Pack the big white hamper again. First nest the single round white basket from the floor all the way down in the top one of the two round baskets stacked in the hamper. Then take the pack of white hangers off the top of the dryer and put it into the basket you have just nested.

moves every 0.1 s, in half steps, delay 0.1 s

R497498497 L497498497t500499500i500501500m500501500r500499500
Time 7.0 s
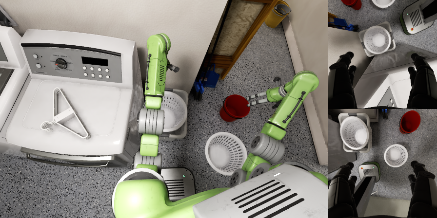C567 R640697345492599509600508497126t518426647i518574647m482574647r482426647e607664277 L506691377511599504456508410126t518574647i518426647m482426647r482574647e492652300

R496506499498502499500t500506500i500494500m500494500r500506500 L491496501502502501500t500494500i500506500m500506500r500494500
R496518501496506499500t500512500i500489500m500489500r500511500e500502506 L483490506503506503500t500488500i500512500m500512500r500488500e495500513
R492540504495512496500t500511500i500489500m500489500r500511500e499502504 L462478516504510506500t500489500i500512500m500512500r500488500e490492522
R487566506491520495500t500509499i500490499m500489499r500510499e494504500 L440466529507516509500t500491500i500511500m500511500r500489500e481482529
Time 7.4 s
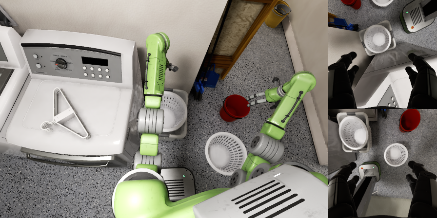C567 R639702345493600507599507492111t518437647i518564647m482564647r482436647e607665278 L502688379509599505453509412110t518563647i518437647m482437647r482563647e491651302

R485588507489524490500t500506500i500489500m500489500r500511500e491504501 L421458535509522512500t500494500i500511500m500511500r500489500e474470531
R483600505488526485500t500505500i500489500m500489500r500511500e489502502 L410450535508526514500t500495500i500511500m500511500r500489500e471466532
R484606503492524480500t500506500i500488500m500488500r500512500e487504502 L404444531507526515500t500495500i500504500m500504500r500496500e467460531
R487608500494522476500t500507500i500489500m500489500r500511500e485508499 L403440526506526517500t500493500i500504500m500504500r500496500e467458526
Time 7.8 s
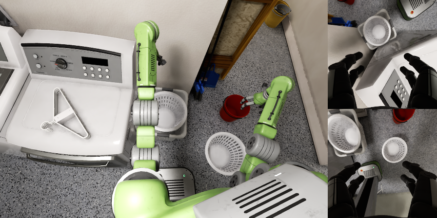C567 R637719347501600499597499476093t518443647i518552647m482552647r482448647e604665278 L487680386502600509439508421092t518556647i518448647m482448647r482552647e487646307

R488608491494518475500t500508500i500496500m500496500r500504500e487508502 L403440520506526517500t500492500i500503500m500503500r500497500e468460524
R490608486495514473500t500508500i500495500m500495500r500505500 L403438514504526518500t500497501i500512500m500512500r500488500e466458522
R490608481498508470500t500508500i500496500r500504500e486532497 L406436506502526518500t500502500i500502500m500502500r500498500e465458519
R491610478499504468500t500499500i500494500m500494500r500506500 L406434502500524517500t500500499i500501500m500501500r500499500e465454515
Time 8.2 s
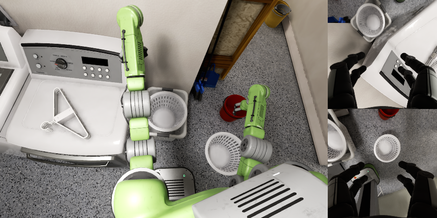C567 R636743345518598493592480465075t518453647i518544647m482544647r482456647e599669277 L466668391492599512424502434079t518550647i518455647m482455647r482545647e480637311

R489606471500498466500t500509499i500480497m500480497r500520497e485530495 L405434497500524517500t500497499i500496500m500496500r500504500e466454511
R488610462500494464500t500502500i500499500m500499500r500501500 L405436491498524518500e466454507
R485600458502488465500t500501500i500503500m500503500r500497500 L407430485498524518500e468454505
R484598451502482467500t500499500i500510501m500510501r500490501 L409432480495522519500e467456503
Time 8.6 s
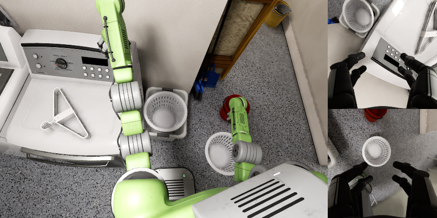C567 R634765340542590493585458467060t518459646i518534646m482534646r482466646e594678274 L446654391482598513414491449080t518548646i518452647m482452647r482548647e472627313

R481588448501476468500i500505500r500495500 L412430474493522519500e468456501
R479584441500474470500 L415430471493522519500e469454497
R477580434499472474500t500501500m500501500 L417432465491522518500e469456493
R475576427496468477500 L419432460489522517500e469454491
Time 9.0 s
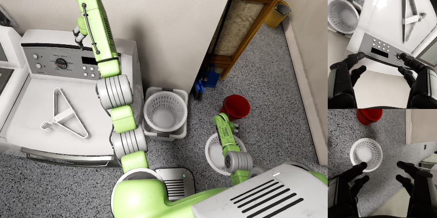C567 R631784329561579501578440482067t518458646i518541646m482541647r482459646e588689266 L426639386472595512409477465080t518548647i518452647m482452647r482548647e465617313

R476570421494468483500 L421430454489520517500e471456487
R477566413492468486500 L424430451488520515500e474454484
R479558411491472488500 L431432449488520515500e474458484
R484548415490476492500 L438438448486518514500e478462484
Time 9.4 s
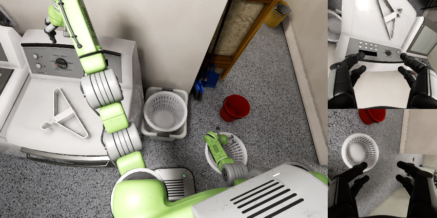C567 R625799310570570513570429505067t518458646i518541646m482541647r482459646e585697251 L407623376462592509408464483080t518548647i518452647m482452647r482548647e457605309

R491536433489484494500 L454452458490512511500e483474489
R496524454492490497500 L472466471493508508500e489484494
R499512478 L487482484496504505500
R502504490
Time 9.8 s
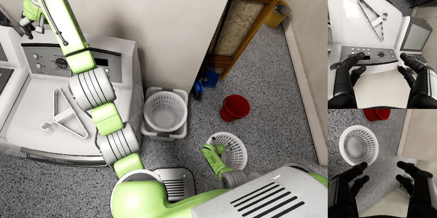C567 R624805300571569516567428514067t518459646i518541646m482541647r482459646e585699246 L400616369457590506410458492080t518548647i518452647m482452647r482548647e455601307

hold
hold
R501500498 L504498495
hold
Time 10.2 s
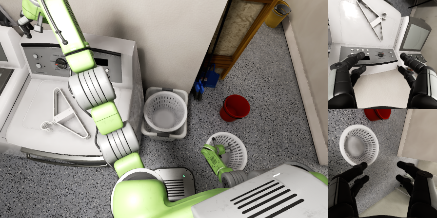C567 R624805300571569515568428514067t518459646i518541646m482541647r482459646e586699246 L399616369457590506410457492080t518548647i518452647m482452647r482548647e455600306

hold
hold
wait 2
R503498497 L507496494
hold
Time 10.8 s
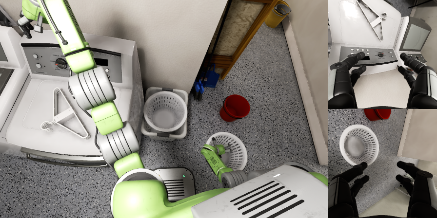C567 R624805300571569515568428514067t518459646i518541646m482541647r482459646e586699246 L399616369457590506410457492080t518548647i518452647m482452647r482548647e455600306

hold
R501500498
hold
hold
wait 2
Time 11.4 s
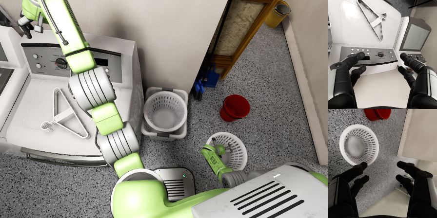C567 R624805300571569515568428514067t518459646i518541646m482541647r482459646e586699245 L400615369457590506410457492080t518548647i518452647m482452647r482548647e455600306

R501494498 L504494495
R501500498 L504498495
R503512499e499512502 L502508494e500512500
R503524499e499526502 L501524496e499524502
R501532498e499534502 L503534497e499534502
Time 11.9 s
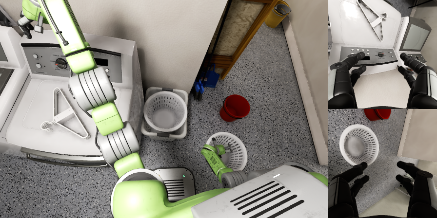C567 R624806300570569515568428514067t518459646i518541646m482541647r482459646e586701245 L400617369457590506410457492080t518548647i518452647m482452647r482548647e455602306

R500542500e499540504 L503542497e501544503
R501550498e500548506 L503550497e499554502
R503552499e501550504 L504550495e499554502
R501548498e499550502 L504546495e500550500
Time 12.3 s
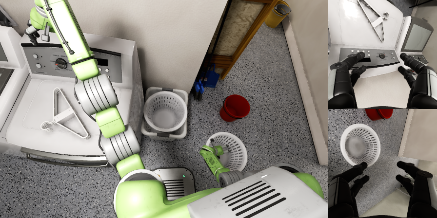C567 R624814300571569515568428514067t518459646i518541646m482541647r482459646e586708246 L400625369457590506410457492080t518548647i518452647m482452647r482548647e455610306

R501544498e500546500 L502542494e500544500
R501542498e500544500 L502542494e499542502
R503544499e499544502 L504542495e499544502
R501544498e499546502 L503542497e501546503
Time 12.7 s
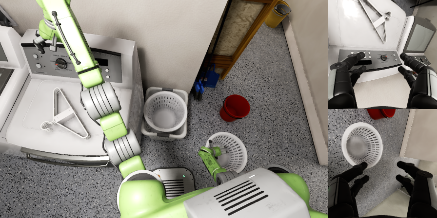C567 R624824300571569515568428514067t518459646i518541646m482541647r482459646e586718246 L400635369457590506410457492080t518548647i518452647m482452647r482548647e455620306

R501544498e499544502 L503542497e501544503
R501544498e499544502 L503544497e499544502
R502544501e499546502 L503544497e499546502
R501544498e499546502 L501542496e499546502
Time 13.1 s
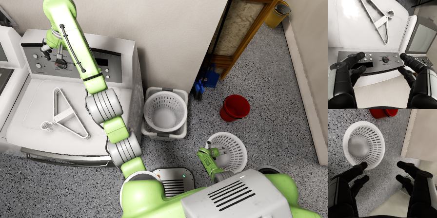C567 R624834300571569515568428514067t518459646i518541646m482541647r482459646e586727246 L400645369457590506410457492080t518548647i518452647m482452647r482548647e455630306

R501540498e500542500 L501538496e500540500
R501540498e500542500 L504540495e500540500
R503544499e499544502 L504542495e502544501
R503546499e499546502 L503544497e499548502
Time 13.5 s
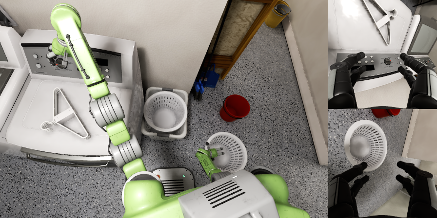C567 R624843300571569515568428514067t518459646i518541646m482541647r482459646e586736246 L400654369457590506410457492080t518548647i518452647m482452647r482548647e455638306

R500544500e499544502 L503542497e499544502
R500542500e500544500 L501540496e499542502
R501542498e500544500 L501542496e499544502
R501540498e500542500 L501540496e499542502
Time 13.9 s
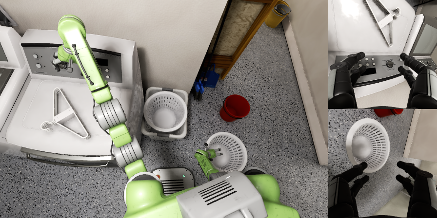C567 R624853300571569515568428514067t518459646i518541646m482541647r482459646e586746246 L400663369457590506410457492080t518548647i518452647m482452647r482548647e455648306

R501534498e501538498 L503534497e502534501
R501526498e499530496 L503524497e503524499
R501514498e499520496 L503512497e502514501
hold
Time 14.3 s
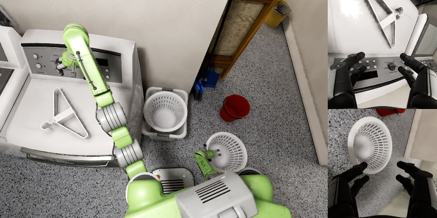C567 R624860300571569515568428514067t518459646i518541646m482541647r482459646e586754245 L400671369457590506410457492080t518548647i518452647m482452647r482548647e455655306

hold
hold
R502502501
hold
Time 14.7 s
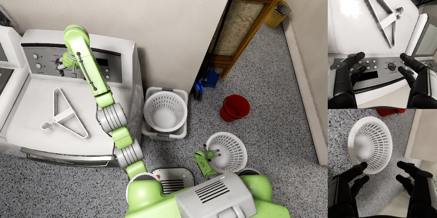C567 R624860300571569515568428514067t518459646i518541646m482541647r482459646e586755245 L400671369457590506410457492080t518548647i518452647m482452647r482548647e455656306

R501502498 L503500497
R501508498e499508502 L503506497e500508500
R501518498e499518502 L501516496e500518500
R501528498e499528502 L501526496e500530500
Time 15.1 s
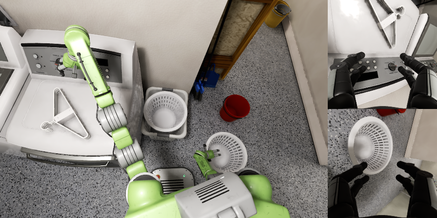C567 R624862300571569515568428514067t518459646i518541646m482541647r482459646e586756245 L400673369457590506410457492080t518548647i518452647m482452647r482548647e455657306

R501536498e499538502 L503536497e499540502
R500546500e499544504 L503544497e501548503
R500554500e500552506 L503552497e500556500
R501552498e499552504 L501552496e500554500
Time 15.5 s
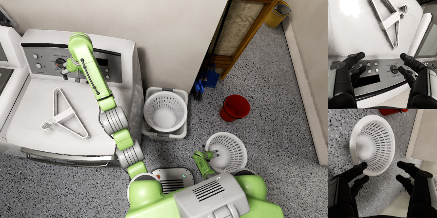C567 R624870300571569515568428514067t518459646i518541646m482541647r482459646e586763246 L400681369457590506410457492080t518548647i518452647m482452647r482548647e455664306

R503548499e499548502 L501548496e500550500
R503548499e499548502 L502544494e500548500
R500546500e499548502 L504544495e501548503
R500544500e499546502 L503546497e501546503
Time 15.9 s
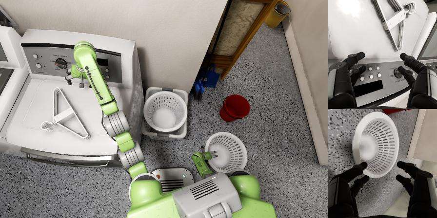C567 R624881300571569515568428514067t518459646i518541646m482541647r482459646e586773246 L400692369457590506410457492080t518548647i518452647m482452647r482548647e455675306

R501544498e499544502 L503544499e501546503
R501542498e500544500 L501542496e499544502
R501542498e500544500 L501540496e500542500
R500544500e499544502 L501542496e500544500
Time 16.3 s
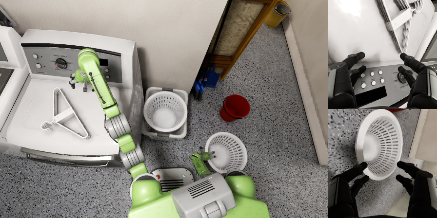C567 R624891300571569515568428514067t518459646i518541646m482541647r482459646e586785246 L400702369457590506410457492080t518548647i518452647m482452647r482548647e455687306

R500546500e499546502 L503544497e501546503
R500544500e500544500 L503542497e501544503
R501542498e500542500 L503540497e501542503
R501540498e500540500 L501538496e499540502
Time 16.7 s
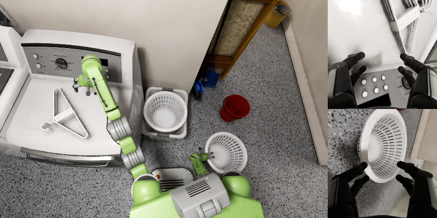C567 R624900300571569515568428514067t518459646i518541646m482541647r482459646e586792246 L400710369457590506410457492080t518548647i518452647m482452647r482548647e455694306

R501538498e500540500 L501538496e499540502
R501538498e500540500 L503538499e499540502
R502538501e500540500 L503538499e501538503
R502540501e499540502 L503538497e500540500
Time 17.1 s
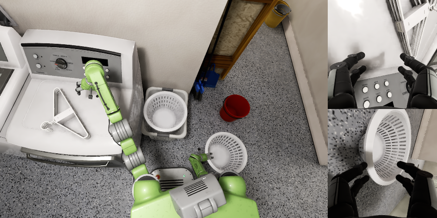C567 R624908300571569515568428514067t518459646i518541646m482541647r482459646e586801246 L400719369457590506410457492080t518548647i518452647m482452647r482548647e455703306

R500538500e499540502 L501536496e500540500
R500534500e501536498 L501532496e499534502
R501524498e500530494 L501522496e502524501
R501514498e499520496 L503514497e502516501
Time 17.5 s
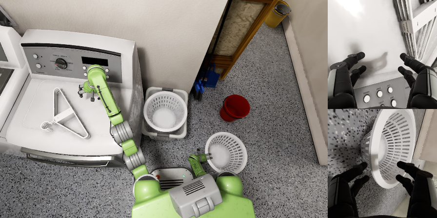C567 R624916300571569515568428514067t518459646i518541646m482541647r482459646e586810245 L400727369457590506410457492080t518548647i518452647m482452647r482548647e455712306

hold
R500502500
hold
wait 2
R504508501t500505500i500495500m500495500r500505500
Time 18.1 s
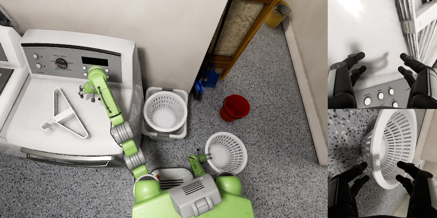C567 R624917300571569515568428514067t518459646i518541646m482541647r482459646e586811245 L400728369457590506410457492080t518548647i518452647m482452647r482548647e455712306

R506520500e499516508
R512540502497498501500t500505500i500495500m500495500r500505500
R518556504t500505500i500495500m500495500r500505500
R526564505t500505500i500495500m500495500r500505500
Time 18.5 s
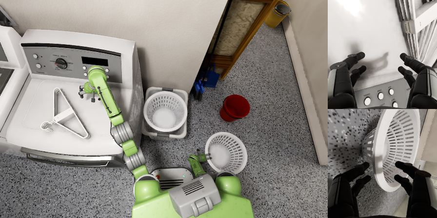C567 R626923300570569515568428515057t518464646i518537646m482537647r482463646e586814247 L400728369457590506410457492080t518548647i518452647m482452647r482548647e455712306

R530564507t500505500i500495500m500495500r500505500
R532554505t500505500i500495500m500495500r500505500
R530542507t500505500i500495500m500495500r500505500
R525530503t500505500i500495500m500495500r500505500
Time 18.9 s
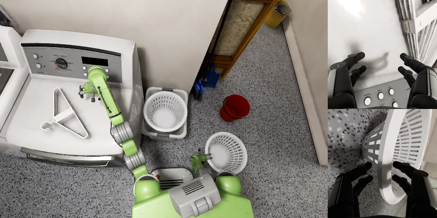C567 R632935302570569515568428516045t518470647i518531647m482531647r482469647e586822257 L400728369457590506410457492080t518548647i518452647m482452647r482548647e455712306

R516520502t500505500i500495500m500495500r500505500 L501498496
R509510499t500505500i500495500m500495500r500505500
Rt500505500i500495500m500495500r500505500e500508494 Le499500504
Rt500505500i500495500m500495500r500505500
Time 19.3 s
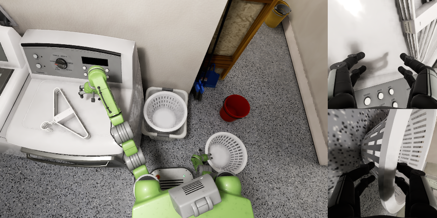C567 R635939303570570515568428516033t518476646i518525647m482525647r482475647e588825262 L400728369457590506410457492080t518548647i518452647m482452647r482548647e455712306

R499500497t500505500i500495500m500495500r500505500
Rt500505500i500495500m500495500r500505500
Rt500505500i500495500m500495500r500505500
Rt500505500i500495500m500495500r500505500
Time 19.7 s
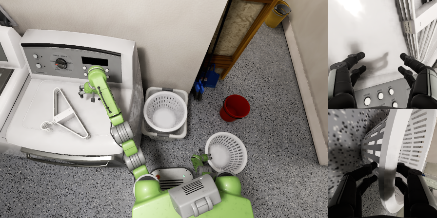C567 R635939302570570515568428516020t518483646i518519647m482519647r482481647e588825261 L400728369457590506410457492080t518548647i518452647m482452647r482548647e455712306

Rt500505500i500495500m500498500r500505500
Rt500505500i500495500m500500499r500505500
Rt500505500i500495500r500505500
Rt500505500i500500499r500505500
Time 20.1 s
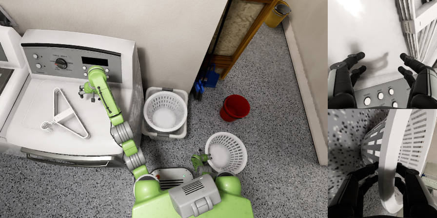C567 R635939302570570515568428516010t518489646i518515647m482518647r482486647e588825261 L400728369457590506410457492080t518548647i518452647m482452647r482548647e455712306

Rt500505500i500501500r500505500
Rt500505500r500505500
Rm500501500r500505500
Rt500501499i500498499m500500501r500501499
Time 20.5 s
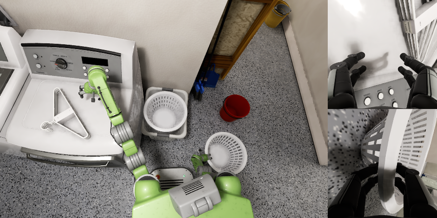C567 R635939302570570515568428516005t518494647i518516647m482519646r482492647e588825261 L400728369457590506410457492080t518548647i518452647m482452647r482548647e455712306

Rt500509495i500484494m500486495r500513493
Rt500519489i500471485m500472487r500526484
Rt500525484i500464478m500465480r500532478
Ri500466479m500468482r500528481
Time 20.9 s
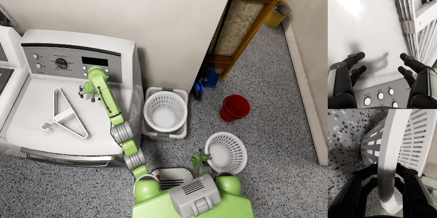C567 R635939302570570515568429516000t518497645i518512646m482515645r482499643e588825261 L400728369457590506410457492080t518548647i518452647m482452647r482548647e455712306

R500490500t500522486m500467481e501492503 L501490496e499492502
R500478500e500482500 L501478496e499478502
R502462501e498474487 L501464496e502464501
R501456498e497468484 L501458496e501458503
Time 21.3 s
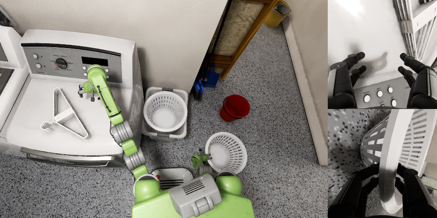C567 R635936302569570515569429516000t518498645i518512646m482515645r482499643e588823260 L400725369457590506410457492080t518548647i518452647m482452647r482548647e455710306

R501452498501500496500e497462490 L501456496e501458503
R500456500e497462501 L503460499e501462504
R500456500e499462502 L503460499e501462503
R501458498501500496500t500520487i500465478e500460500 L501460498e499462502
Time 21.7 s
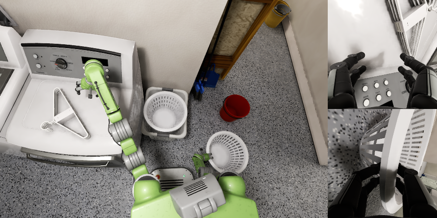C567 R635926302570570515568429516000t518498645i518513646m482515646r482499643e588814258 L400715369457590506410457492080t518548647i518452647m482452647r482548647e455699306

R501458498e499460504 L501460496e499464502
R501458498e499462504 L501460496e499464502
R500456500e499460502 L501460496e501462503
R500458500e499460502 L501460496e499460502
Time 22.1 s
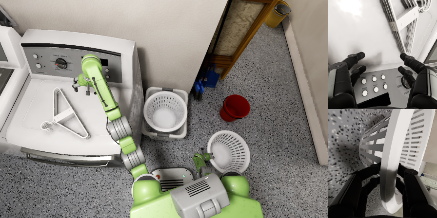C567 R635919303570570515568429516000t518498644i518513646m482515646r482499643e588807258 L400707369457590506410457492080t518548647i518452647m482452647r482548647e455693306

R501460498e499462504 L501462496e499464502
R501458498e499462502 L501460498e499462502
R501456498e499460502 L501460498e499462502
R501462498e499462508 L501462496e501466503
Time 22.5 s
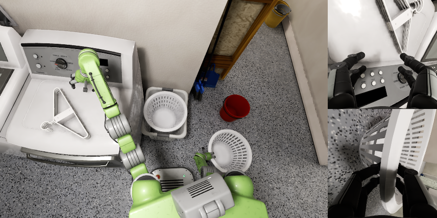C567 R635910302570570515568429516000t518498644i518512646m482515646r482499643e588797258 L400698369457590506410457492080t518548647i518452647m482452647r482548647e455683306

R500472500e501468520 L501474496e499476502
Re502482518 L501488496e501490503
R501494498
hold
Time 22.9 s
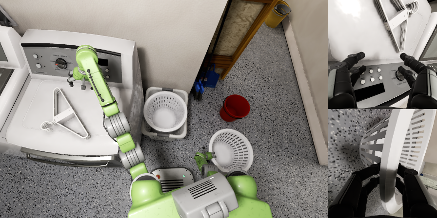C567 R635907303570570515568429516000t518498644i518512646m482515646r482499643e588793261 L400695369457590506410457492080t518548647i518452647m482452647r482548647e455680306

hold
R501496498501500496500
R500494500t500519488i500465477r500528480
R499484508e498500489
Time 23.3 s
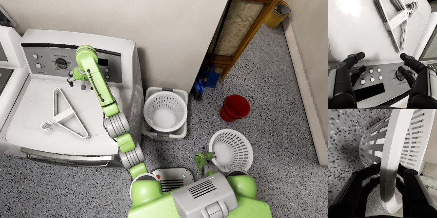C567 R635907303570570515568428516000t518498644i518512646m482515646r482499643e588793260 L400695369457590506410457492080t518548647i518452647m482452647r482548647e455680306

R498472518500498494500e496498477
R496452535500496494500
R492432550500494494500
R488418562502492494500
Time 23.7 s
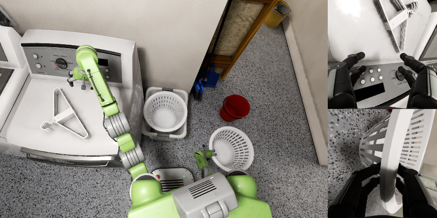C567 R634900308570569516567428517000t518498644i518512646m482515646r482499643e587792257 L400695369457590506410457492080t518548647i518452647m482452647r482548647e455680306

R483410564502490494500
R478408566500488494500
R474408565500486494500
R470408566500484494500
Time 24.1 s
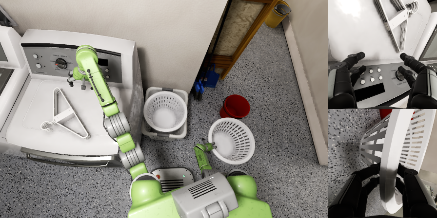C567 R630881322570568522564427523000t518498644i518512646m482515646r482499643e586786252 L400695369457590506410457492080t518548647i518452647m482452647r482548647e455680306

R465410562502482494500
R459410560502480494500
R455410558501480496500
R452412557501478496500
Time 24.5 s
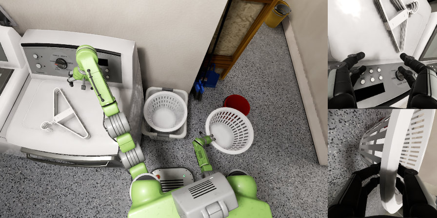C567 R622862335567567531559426531000t518498644i518512646m482515646r482499643e585781250 L400695369457590506410457492080t518548647i518452647m482452647r482548647e455680306

R449414554501476496500
R443416552501474496500t500518489i500464477m500466480
R439416550501474496500
R434418546501474496500
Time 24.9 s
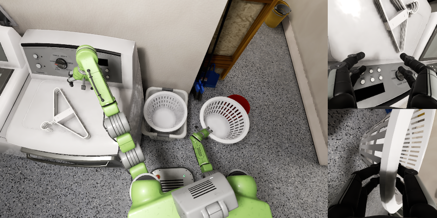C567 R610845347561567542553426541000t518498645i518512646m482515646r482499643e585776249 L400695369457590506410457492080t518548647i518452647m482452647r482548647e455680306

R430420545503472499500
R424428540503470499500
R416434537503470499500e492476510
R408444530503470497500
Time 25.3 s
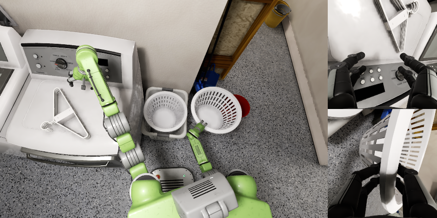C567 R591827358549567555542426553000t518498645i518512646m482515646r482499643e583770251 L400695369457590506410457492080t518548647i518452647m482452647r482548647e455680306

R402452524503470499500e490496509
R396464517503470499500e488510509
R393472512503470499500
R390482504503470499500
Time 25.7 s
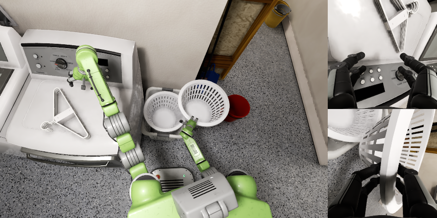C567 R572820362538567563531426560000t518498645i518512646m482515646r482499643e582770252 L400695369457590506410457492080t518548647i518452647m482452647r482548647e455680306

R389490500503472499500
R388498497502472501500
R389504496502472501500
R391518494504472501500
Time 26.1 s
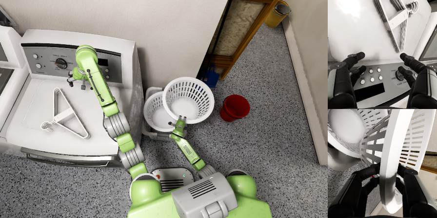C567 R547819362524568570518426565000t518498645i518512646m482515646r482499643e577770255 L400695369457590506410457492080t518548647i518452647m482452647r482548647e455680306

R398534495504474499500
R414558496502476501500
R433580497502478501500t500518490i500464476m500466479
R459600496504482501500
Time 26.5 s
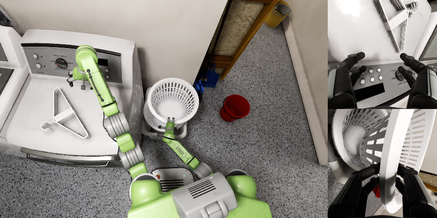C567 R527828362512568573506427568000t518498645i518512646m482515646r482499643e571772259 L399695369457590506410457492080t518548647i518452647m482452647r482548647e455680306

R480610497504486501500
R497614497504490501500
R503614497504492501500
R506610496
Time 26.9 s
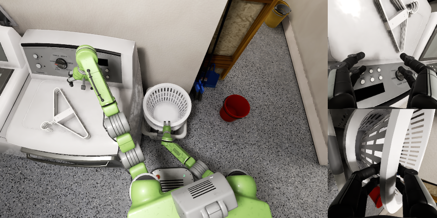C567 R522852362505567574499426568000t518498645i518512646m482515646r482499643e567778263 L400695369457590506410457492080t518548647i518452647m482452647r482548647e455680306

R503600497504496501500
R501586498
R499568497502498501500
R497550497
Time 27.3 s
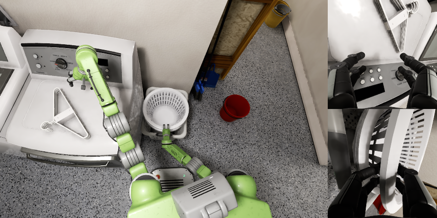C567 R521872362503567574498426567000t518498645i518512646m482515646r482498643e562783269 L400695369457590506410457492080t518548647i518452647m482452647r482548647e455680306

R499534497
R501514498
hold
hold
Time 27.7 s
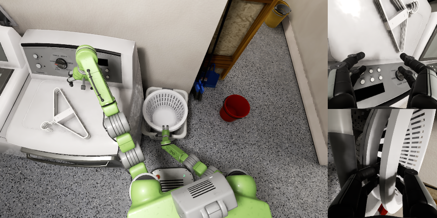C567 R521879362503568574498426568000t518498645i518512646m482515646r482499643e558784273 L400695369457590506410457492080t518548647i518452647m482452647r482548647e455680306

R503496499504500501500
hold
R501496498503500503500t500509495i500480490m500481491r500515491 L500500494497502501500
R501496496t500501500i500499500m500499500r500501500 L497504490495504502500
R502494494t500499500i500501500m500501500r500499500 L488512485489510502500e492514504
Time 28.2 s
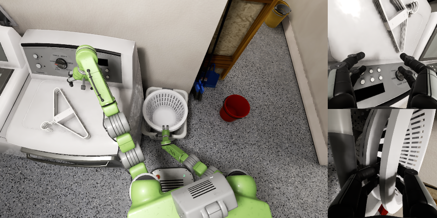C567 R520879362502568574498426568000t518498645i518512646m482515646r482499643e558784273 L399695369457590505410457493080t518548647i518452647m482452647r482548647e455679306

R502494494t500499500i500501500m500501500r500498500 L478522477482516502500e488524504
R503492492t500498499i500501499m500501499r500497500 L470528470477520504500e484528503
R502492490t500498499i500501499m500502499r500496500 L466532466473524503500e485526501
R502492488t500487500i500508499m500509500r500486502 L466532466471526502500e485524501
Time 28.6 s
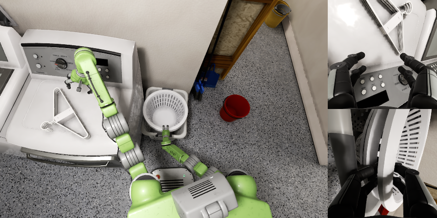C567 R521878361502567574499426567005t518495646i518516647m482518646r482497643e559785272 L395700365455589499411455507080t518548647i518452647m482452647r482548647e453683306

R501492485t500478501i500515500m500516500r500476503 L464532464469526504500
R502492484t500471500i500522499m500522500r500468502 L464532464469524504500
R502492484t500470499i500520499r500467500 L466530466470524502500
R503494480t500475498i500509500m500508500r500473498 L467530467468524499500
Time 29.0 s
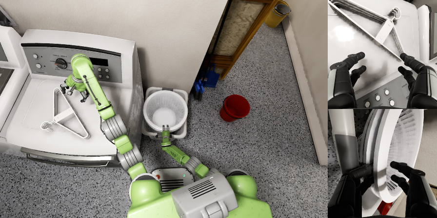C567 R520876359502567575499425567036t518477645i518529646m482532646r482477646e560785269 L386707358452587489415458533080t518548647i518452647m482452647r482548647e450687305

R503492475t500482499i500499501m500500501r500481498 L467528467469524497500
R503486469t500500502m500495501r500494501 L467528467469524497500
R504480461t500505502i500496500m500495500r500500501 L467528467469524497500
R501466456t500506502m500495500r500502502 L467526467467522497500
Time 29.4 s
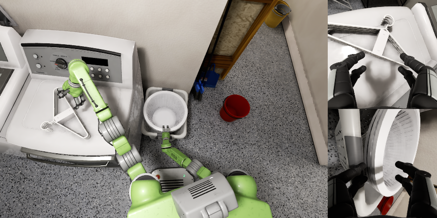C567 R520874355502567574499426567065t518456644i518537647m482539647r482454645e564785265 L379713351451584478423470556080t518548647i518452647m482452647r482548647e447689304

R499444455t500505501r500501501 L467524467468522495500
R501426456t500505501i500499500r500500501 L471522468470522493500
R500412460t500501500r500502500 L472522471472520494500
R499416468t500511498i500483497m500484496r500518498e520492480 L479516475478516496500e477568517
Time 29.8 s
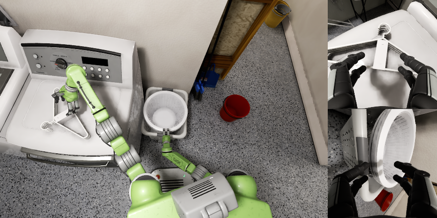C567 R520863345502567574499426567056t518463647i518535646m482534647r482455647e572785255 L371719344450580467433488573080t518548647i518452647m482452647r482548647e444690303

R500434477t500502500i500499500m500500499r500502500 L487508484486510497500
R501458485500500500500m500503500r500504500e510498489 L495510492492506497500e490534509
R502480494t500497501r500501501 Le497506503
Ri500504501
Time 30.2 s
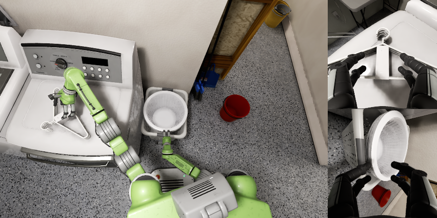C567 R520849340502567574499426567049t518467647i518531646m482532646r482462646e578782249 L367722341449577461440500580080t518548647i518452647m482452647r482548647e441699305

R502498501
hold
hold
L500504494t500497500i500502500m500502500r500498500
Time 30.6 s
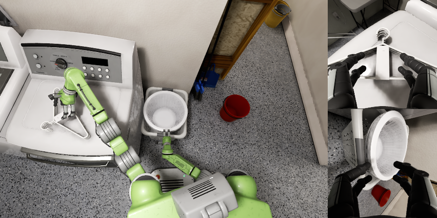C567 R520849340502567574499426567051t518466647i518534647m482534646r482466647e578782249 L367722341449577461439500580080t518548647i518452647m482452647r482548647e441699305

L499512491t500495500i500504500m500504500r500496500
L494526487t500495500
L490536486497500501500t500496500i500504500m500504500r500496500
L490540486t500496500i500505500m500505500r500495500
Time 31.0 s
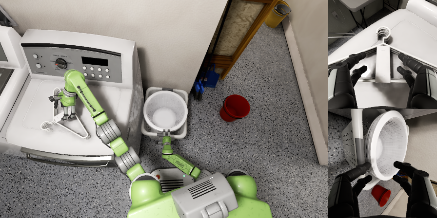C567 R520849340502567574499426567052t518466647i518534647m482534646r482466647e578782249 L366726340449577461439500580072t518543647i518455647m482455647r482545647e441703305

L491538488t500496500
L493534489t500495500i500505500m500505500r500495500
L493532491t500495500i500505500m500505500r500495500
L495524492t500495500i500505500m500505500r500495500
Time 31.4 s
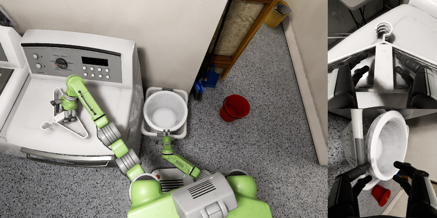C567 R520849340502567574499426567052t518466647i518534647m482534646r482466647e578782249 L364734338449576461439500580062t518538647i518460647m482460647r482540647e439711304

L498518493t500495500i500505500m500505500r500495500
Lt500495500i500505500m500505500r500495500
Lt500495500i500505500m500505500r500495500
Lt500495500i500505500m500505500r500495500
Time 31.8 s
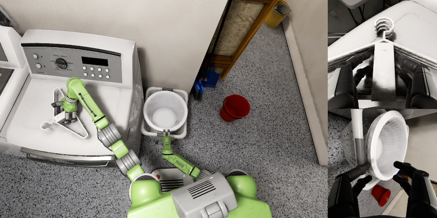C567 R520849340502567574499426567052t518466647i518534647m482534646r482466647e578782249 L363738337449576461439500580050t518532647i518466647m482466647r482534647e439715303

Lt500499500i500506500m500506500r500494500
Lt500501500i500506500m500506500r500494500
Li500506500m500506500r500494500
Li500506500m500506500r500499500
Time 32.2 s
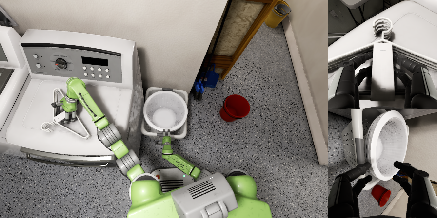C567 R520849340502567574499426567052t518466647i518534647m482534646r482466647e578782249 L363738337449576461439500580042t518530647i518472647m482472647r482529647e439715303

Lt500499500i500503499m500502499r500497499
Lt500493499i500510497m500510497r500489497
Lt500488497i500517494m500516494r500481494
Lt500486496i500521493m500521493r500477493
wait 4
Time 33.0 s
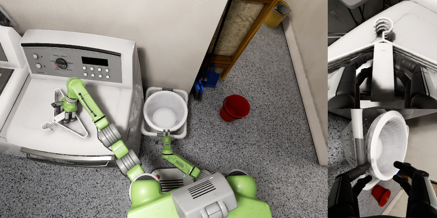C567 R520849340502567574499426567052t518466647i518534647m482534646r482466647e578782249 L363738337449576461439501580034t518527646i518477646m482477646r482527646e439715303

L503494497
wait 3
R509498503 L502482494
R517500511500504500500 L503466492502500501500
R535500521499506502500 L512438491503500503500
R550500531499508502500 L522420497505498504500
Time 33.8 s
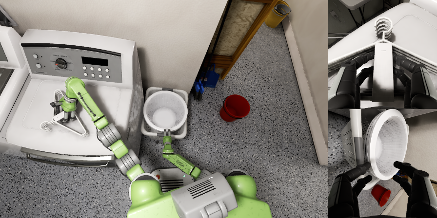C567 R522849342503567574500426567052t518466647i518534647m482534646r482466647e578782249 L363733337449576461439500580033t518526646i518478646m482478646r482526646e439711303

R566500541500512500500 L546410515512498509500
R576502547498514499500 L565416532516496514500
R583502547498514499500 L578430548517496517500
R584500545500514500500 L583438554519494518500
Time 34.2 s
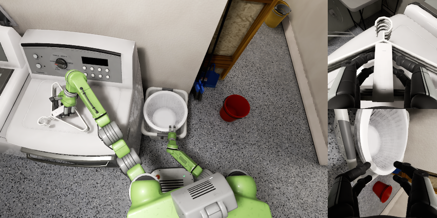C567 R535849350508568573505427568052t518466647i518534647m482534646r482466647e579782250 L370718340444576466439490578032t518526646i518478646m482478646r482525646e444704304

R584500543500514500500 L583440554519494518500
R585500542500514500500 L583440552519496518500
R586500538500514500500 L587444549518498520500
R587498536500514500500 L592446544518500520500
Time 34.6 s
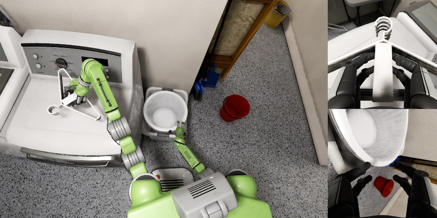C567 R555850360516569571513427568052t518466647i518534647m482534646r482466647e581782252 L389704354435571475439470573031t518525646i518478646m482478646r482525646e458700309

R589498537500514500500 L599450538517502517500
R588498534500514500500 L602454529515504516500
R590498528501512498500 L606458519513508516500
R590496527501512498500 L608464512513512516500
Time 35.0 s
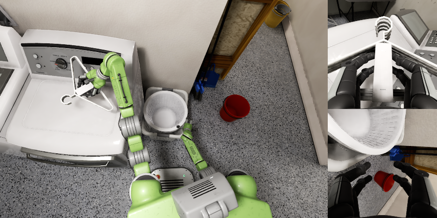C567 R573850368522569569519428566052t518466647i518534647m482534646r482466647e582782255 L409695362425564485446453570031t518525646i518478646m482478646r482525646e472700310

R591498525500514500500 L613470505509514516500
R592498523502514501500 L614476497507516515500
R592498521503512499500 L614482491506520513500
R594498517501512498500 L614488486504522512500
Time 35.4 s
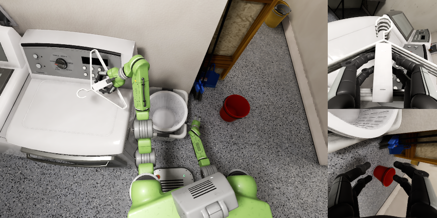C567 R590850373528569567525428564052t518466647i518534647m482534646r482466647e584782258 L429689364418557496458443571030t518525645i518478646m482478646r482524646e484705308

R594494517501514498500 L614496491502522511500
R593496513501514498500 L613506499500520511500
R594496511503514499500 L611516511501520509500
R593496508502512501500 L608524520502520507500
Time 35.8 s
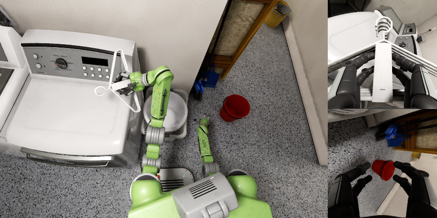C567 R610850377534568564530427562052t518466647i518534647m482534646r482466647e587782263 L453688363414549512475438575030t518525645i518478646m482478646r482524646e498712302

R592496506500512500500 L602532529501520504500
R592496504501512498500 L598538534501518503500
R582496502501512498500 L593542538501516503500
R568496499501510498500 L591546544501516503500
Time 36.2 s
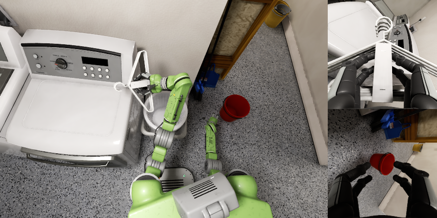C567 R630850378540568562535427558052t518466647i518534647m482534646r482466647e591781268 L476695369414546525488437576030t518525645i518478646m482478646r482524646e510718300

R546496497501506498500 L587548547502516501500
R529496498503504499500 L582550549503516499500
L577550552503516499500
R503496499 L576552553503516499500
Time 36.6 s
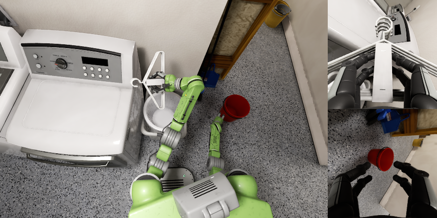C567 R642849378543567560538426556052t518466647i518534647m482534646r482466647e594780271 L497706381418544535499436577030t518525645i518478646m482478646r482524646e520723303

L574554555503514499500
L573556556503514499500
R499498497 L571558556503514497500
L569560555501516496500
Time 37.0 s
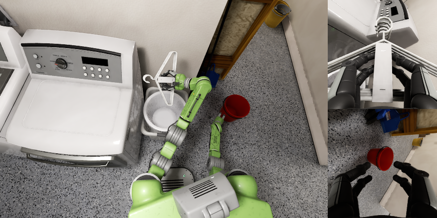C567 R642849379544567560538426555052t518466647i518534647m482534646r482466647e594780271 L511717392421544543505435576030t518525645i518478646m482478646r482524646e526723305

L564566553502518494500
L556574550500520494500
L549582548499522491500
L540586542500522489500
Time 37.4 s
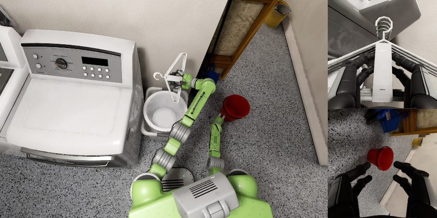C567 R642849378544567560538426555052t518466647i518534647m482534646r482466647e594780271 L527734406429546552513435575030t518525645i518478646m482478646r482524646e531722309

L531594539498524487500
L520598533498524487500
L507604526497526484500
L497606520495526483500
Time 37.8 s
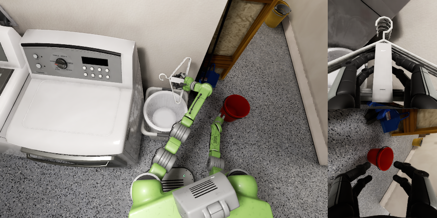C567 R642849379544567560538426555052t518466647i518534647m482534646r482466647e594780271 L534752413440552561518435573030t518525645i518478646m482478646r482524646e531728309

L486608514495526483500
L479606510496526482500
L473608505496526482500
L467604503494526481500
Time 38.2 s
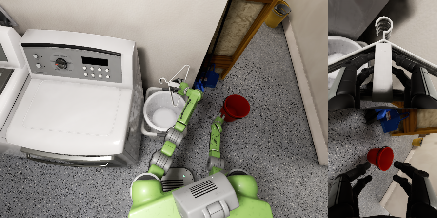C567 R642849379544567560538426555052t518466647i518534647m482534646r482466647e594780271 L534776417459560568524435572030t518525645i518478646m482478646r482524646e523747306

L463606501494526481500
L464604500494524481500
L466600500495524483500
L471584502497522486500
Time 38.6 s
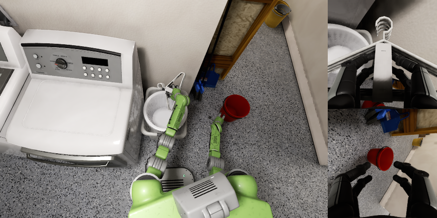C567 R642849378544567560537426555052t518466647i518534647m482534646r482466647e594780271 L528802418482568571529435570030t518525645i518478646m482478646r482524646e510764301

L477560500498516489500
L484536498499510491500
Re503474514 L490514498499504496500e489506500
Le498504506
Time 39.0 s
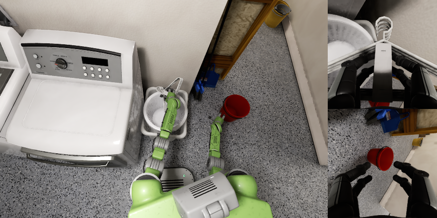C567 R642849379544567560537426555052t518466647i518534647m482534646r482466647e595779272 L524814418494571571531434568030t518525645i518478646m482478646r482524646e506768300

hold
hold
hold
hold
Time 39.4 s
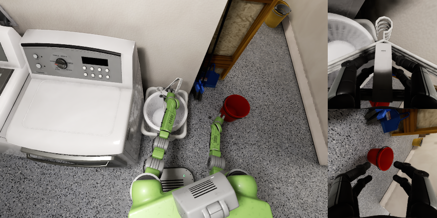C567 R642849378544567560537426555052t518466647i518534647m482534646r482466647e595777272 L524814418494571570531434569030t518525645i518478646m482478646r482524646e506768300

R498496499 L496496499
R496494499 L494498498
L494498498
hold
hold
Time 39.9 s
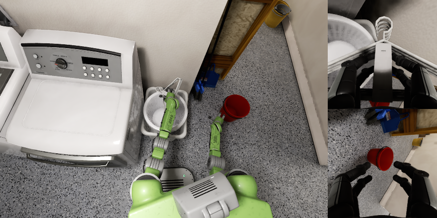C567 R642849379544567560538426555052t518466647i518534647m482534646r482466647e595777272 L523815419494571570531434569030t518525645i518478646m482478646r482524646e505768300

hold
R499500497 L499498497
R499506497e500506506 L499504497e499504502
R498514499e502514507 L499512497e499514502
R500522500e501526504 L499522497e499524502
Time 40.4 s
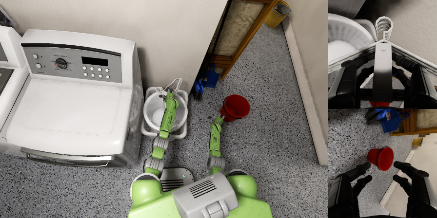C567 R642850378544567560538426555052t518466647i518534647m482534646r482466647e595778272 L523816419494571570531434569030t518525645i518478646m482478646r482524646e505769300

R500530500e501532504 L499530497e499528502
R499538497e502534507 L499538497e499530502
R499538497e500534506 L499538497e499530502
R499536497e501536504 L499532497e499530502
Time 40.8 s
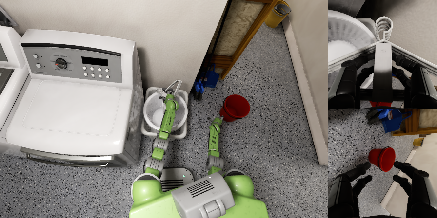C567 R642858379544567560538426555052t518466647i518534647m482534646r482466647e595784273 L523824419494571570531434569030t518525645i518478646m482478646r482524646e505775300

R499530497e501534503 L499528497e499530502
R499528497e501532503 L499526497e499530502
R499528497e501532504 L499526497e499530502
R499530497e501534504 L499528497e499530502
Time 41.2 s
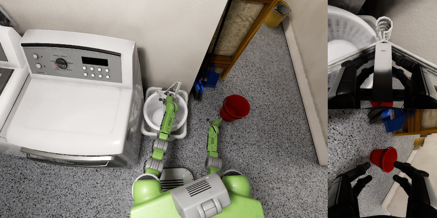C567 R642866378544567560537426555052t518466647i518534647m482534646r482466647e595793273 L523831419494571570531434569030t518525645i518478646m482478646r482524646e505783300

R500530500e501534504 L499530497e499530502
R500530500e501534504 L499530497e499530502
R499530497e501532504 L499530497e499530502
R499528497e501530503 L499528497e499530502
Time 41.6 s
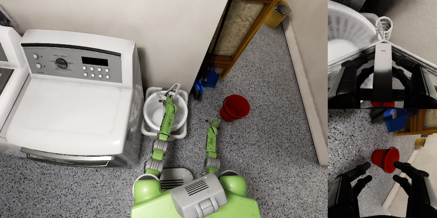C567 R642872379544567560538426555052t518466647i518534647m482534646r482466647e595798273 L523838418494571570531434569030t518525645i518478646m482478646r482524646e505789300

R499528497e501532503 L499526497e499530502
R498528499e501532503 L499526497e499530502
R499530497e501532504 L499528497e499530502
R500528500e501532504 L499526497i500516494m500518493r500481493e501530503
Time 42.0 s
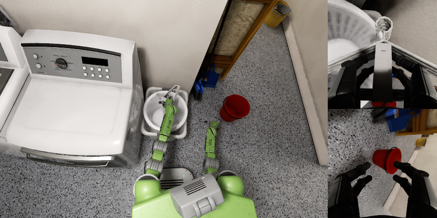C567 R642879379544567560537426555052t518466647i518534647m482534646r482466647e595805273 L523844418494571570531434569030t518525645i518478646m482478646r482524646e505795300

R501530498e501534504 L498530499e501530504
R499532497e501534503 L499530497e501532503
R499530497e501534503 L499530497e499532502
R498528499e501534503 L501526498e499530502
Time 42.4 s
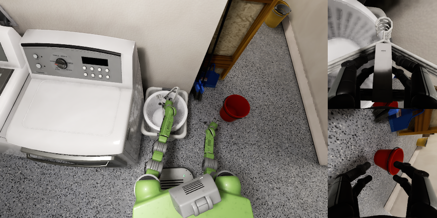C567 R642886378544567560537426555052t518466647i518534647m482534646r482466647e595813273 L523852418494571570531434569030t518525645i518478646m482478646r482524646e505804300

R500528500e501534504 L499528497e501530503
R500532500e501534504 L499530497e499530502
R499532497e501532504 L499532497e499530502
R499530497e501532503 L499528497e501530503
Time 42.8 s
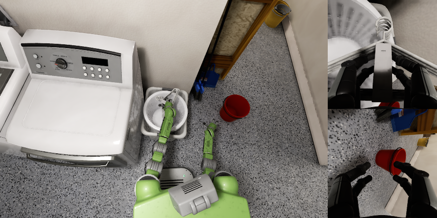C567 R642893379544567560538426556052t518466647i518534647m482534646r482466647e595819273 L523858418494571570531434569030t518525645i518478646m482478646r482524646e505809300

R498526499e501532503 L499526497e499530502
R500526500e501532503 L499526497e499530502
R500530500e501532504 L500528500e501530504
R501532498e501534503 L500530500e501532504
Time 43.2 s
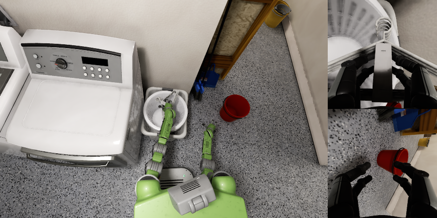C567 R642900379544567560537426555052t518466647i518534647m482534646r482466647e595827273 L523866418494571570531434569030t518525645i518478646m482478646r482524646e505818300

R499532497e499536502 L499532497e499534502
R499532497e499534502 L499530497e499532502
R499532497e501534504 L499528497e499532502
R500528500e501534503 L499528497e499532502
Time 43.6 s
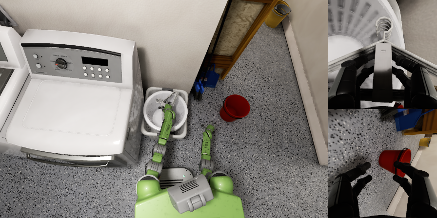C567 R642907378544567560537426555052t518466647i518534647m482534646r482466647e595833273 L523872418494571570531434569030t518525645i518478646m482478646r482524646e505823300

R500530500e501534503 L499530497e499532502
R498530499e501534503 L498530499e499530502
R499530497e499532502 L499528497e499530502
R501528498e501530503 L501526498e499528502
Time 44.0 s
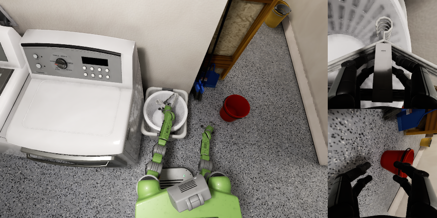C567 R642914379544567560538426555052t518466647i518534647m482534646r482466647e595840273 L523879418494571570531434569030t518525645i518478646m482478646r482524646e505830300

R501528498e501530504 L501526498e501528503
R500528500e501532504 L499528497e499530502
R498526499e499532502 L499526497e499530502
R498520499e500528500 L498520499e499528502
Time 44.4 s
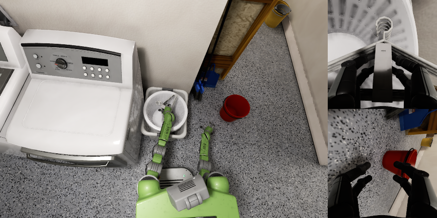C567 R642920378544567560538426555052t518466647i518534647m482534646r482466647e595846273 L523886418494571570531434569030t518525645i518478646m482478646r482524646e505837300

R498512499e500524500 L500510500e499524502
hold
hold
hold
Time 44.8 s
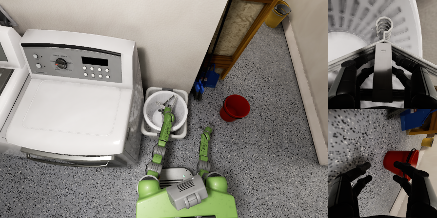C567 R642923378544567560537426556052t518466647i518534647m482534646r482466647e595851272 L523888419494571570531434569030t518525645i518478646m482478646r482524646e505842300

hold
hold
L499508497
L499522497
L499544497
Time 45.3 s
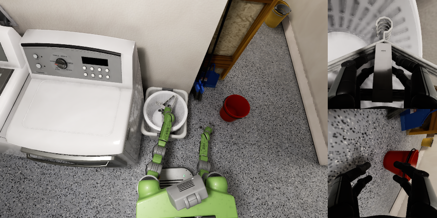C567 R642923378544567560537426555052t518466647i518534647m482534646r482466647e595851272 L523889419494571571531434569030t518525645i518478646m482478646r482524646e505842300

L498556499
L499558497
L499548497
L499534497
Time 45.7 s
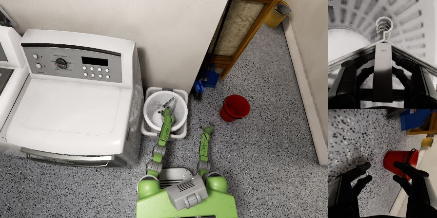C567 R642923378544567560537426555052t518466647i518534647m482534646r482466647e595851272 L523900419494571570531434569030t518525645i518478646m482478646r482524646e506841302

L499524497
L501510498
hold
hold
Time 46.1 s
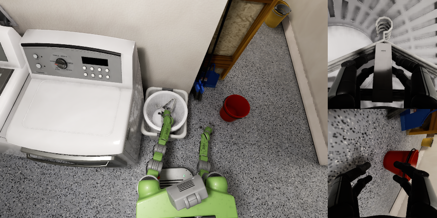C567 R642923378544567560537426555052t518466647i518534647m482534646r482466647e595851272 L523907418494571570531434569030t518525645i518478646m482478646r482524646e506839303

hold
L498498499t500494498i500512496m500514495r500486495
Lt500498500i500504499m500505499r500495499
Lt500501500i500499500m500499500r500501500
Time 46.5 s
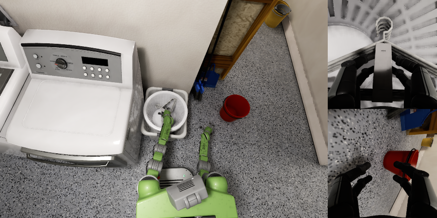C567 R642923378544567560537426555052t518466647i518534647m482534646r482466647e595851272 L523907419494571570531434569031t518525645i518478646m482478646r482524646e506838304

Lt500501500i500499500m500499500r500501500
Lt500502500i500499500m500499500r500502500
Lt500503500i500499500m500499500r500503500
Lt500506500i500494499m500494499r500506500
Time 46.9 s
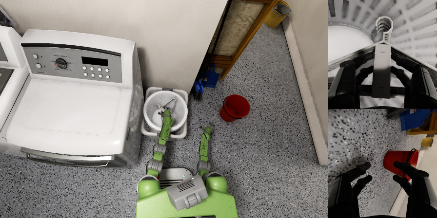C567 R642923378544567560537426555052t518466647i518534647m482534646r482466647e595851272 L523907419494571570531434569036t518527646i518475646m482474647r482526646e506839304

Lt500510500i500487499m500488499r500510500
Lt500507501i500486500m500487500
Li500489500m500490500r500506500
Lt500502501i500497501m500496500
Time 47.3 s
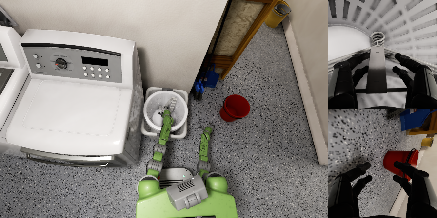C567 R642923378544567560537426555052t518466647i518534647m482534646r482466647e595851272 L523907419494571570531434569060t518536646i518460646m482459646r482535646e506839304

Lt500501500i500502500m500499499r500503500
Lm500503500
Li500503500m500504500r500503500
L501496496m500504501
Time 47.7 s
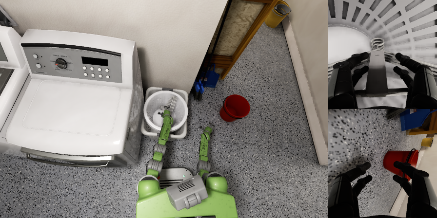C567 R642923378544567560537426555052t518466647i518534647m482534646r482466647e595851272 L523906419494571571531434569059t518537647i518462646m482460646r482537646e506839304

L502490490
L502480482m500502500r500501501
L502464471m500502500
L502446460r500500501
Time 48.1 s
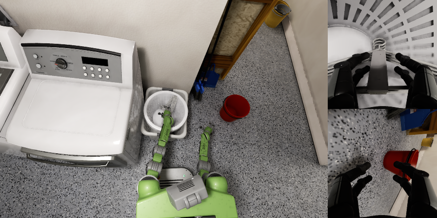C567 R642923378544567560538426555052t518466647i518534647m482534646r482466647e595851272 L524903416494571570531434569058t518537646i518463646m482462647r482539647e505842301

L503432456r500499500
L504422459
R500498500 L502412465r500499499
L501404468
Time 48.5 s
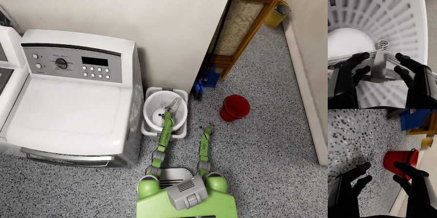C567 R642923378544567560537426555052t518466647i518534647m482534646r482466647e595851272 L524889408494571571531434568058t518537646i518463646m482463647r482538647e504850291

R501498498 L500398470r500499500
L502396471
L502396471
L502396471
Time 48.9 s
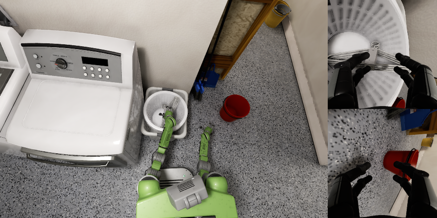C567 R642923378544567560537426555052t518466647i518534647m482534646r482466647e595851272 L525868402494570571531434568058t518537646i518463646m482463647r482537647e504850288

L501404473
L500414477
L500440483
L500462489
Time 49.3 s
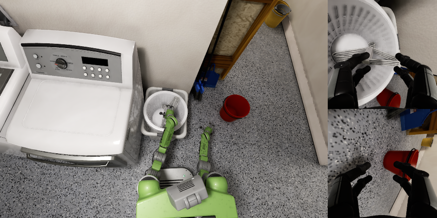C567 R642923378544567560537426555052t518466647i518534647m482534646r482466647e595851272 L525849396494570571531434568058t518537646i518463646m482463647r482537647e506845290

L499482496
hold
hold
hold
hold
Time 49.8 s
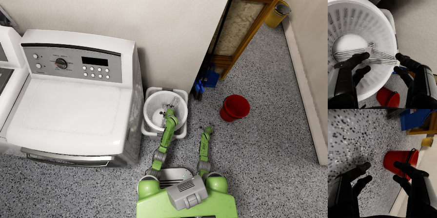C567 R642923378544567560537426555052t518466647i518534647m482534646r482466647e595851272 L525846396494571570531434569058t518537646i518463646m482463647r482537647e506843291

hold
L500500500
hold
hold
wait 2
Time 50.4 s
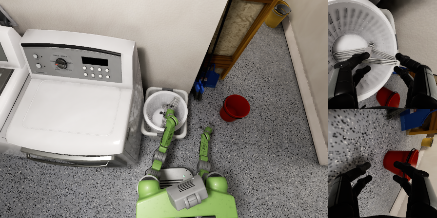C567 R642923378544567560537426555052t518466647i518534647m482534646r482466647e595851272 L525846396494571570531434569058t518537646i518463646m482463647r482537647e506843291

hold
hold
hold
hold
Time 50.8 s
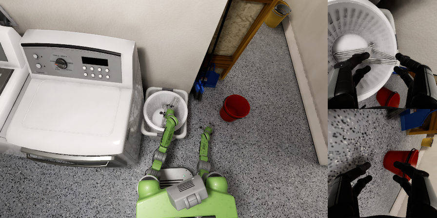C567 R642923378544567560537426555052t518466647i518534647m482534646r482466647e595851272 L525846396494571570531434569058t518537646i518463646m482463647r482537647e506843291

hold
hold
hold
hold
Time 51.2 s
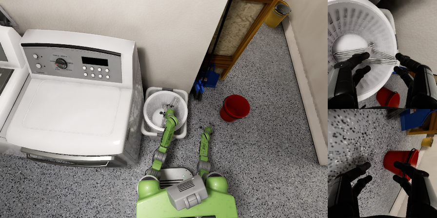C567 R642923378544567560537426555052t518466647i518534647m482534646r482466647e595851272 L525846396494571570531434569058t518537646i518463646m482463647r482537647e506843291

done
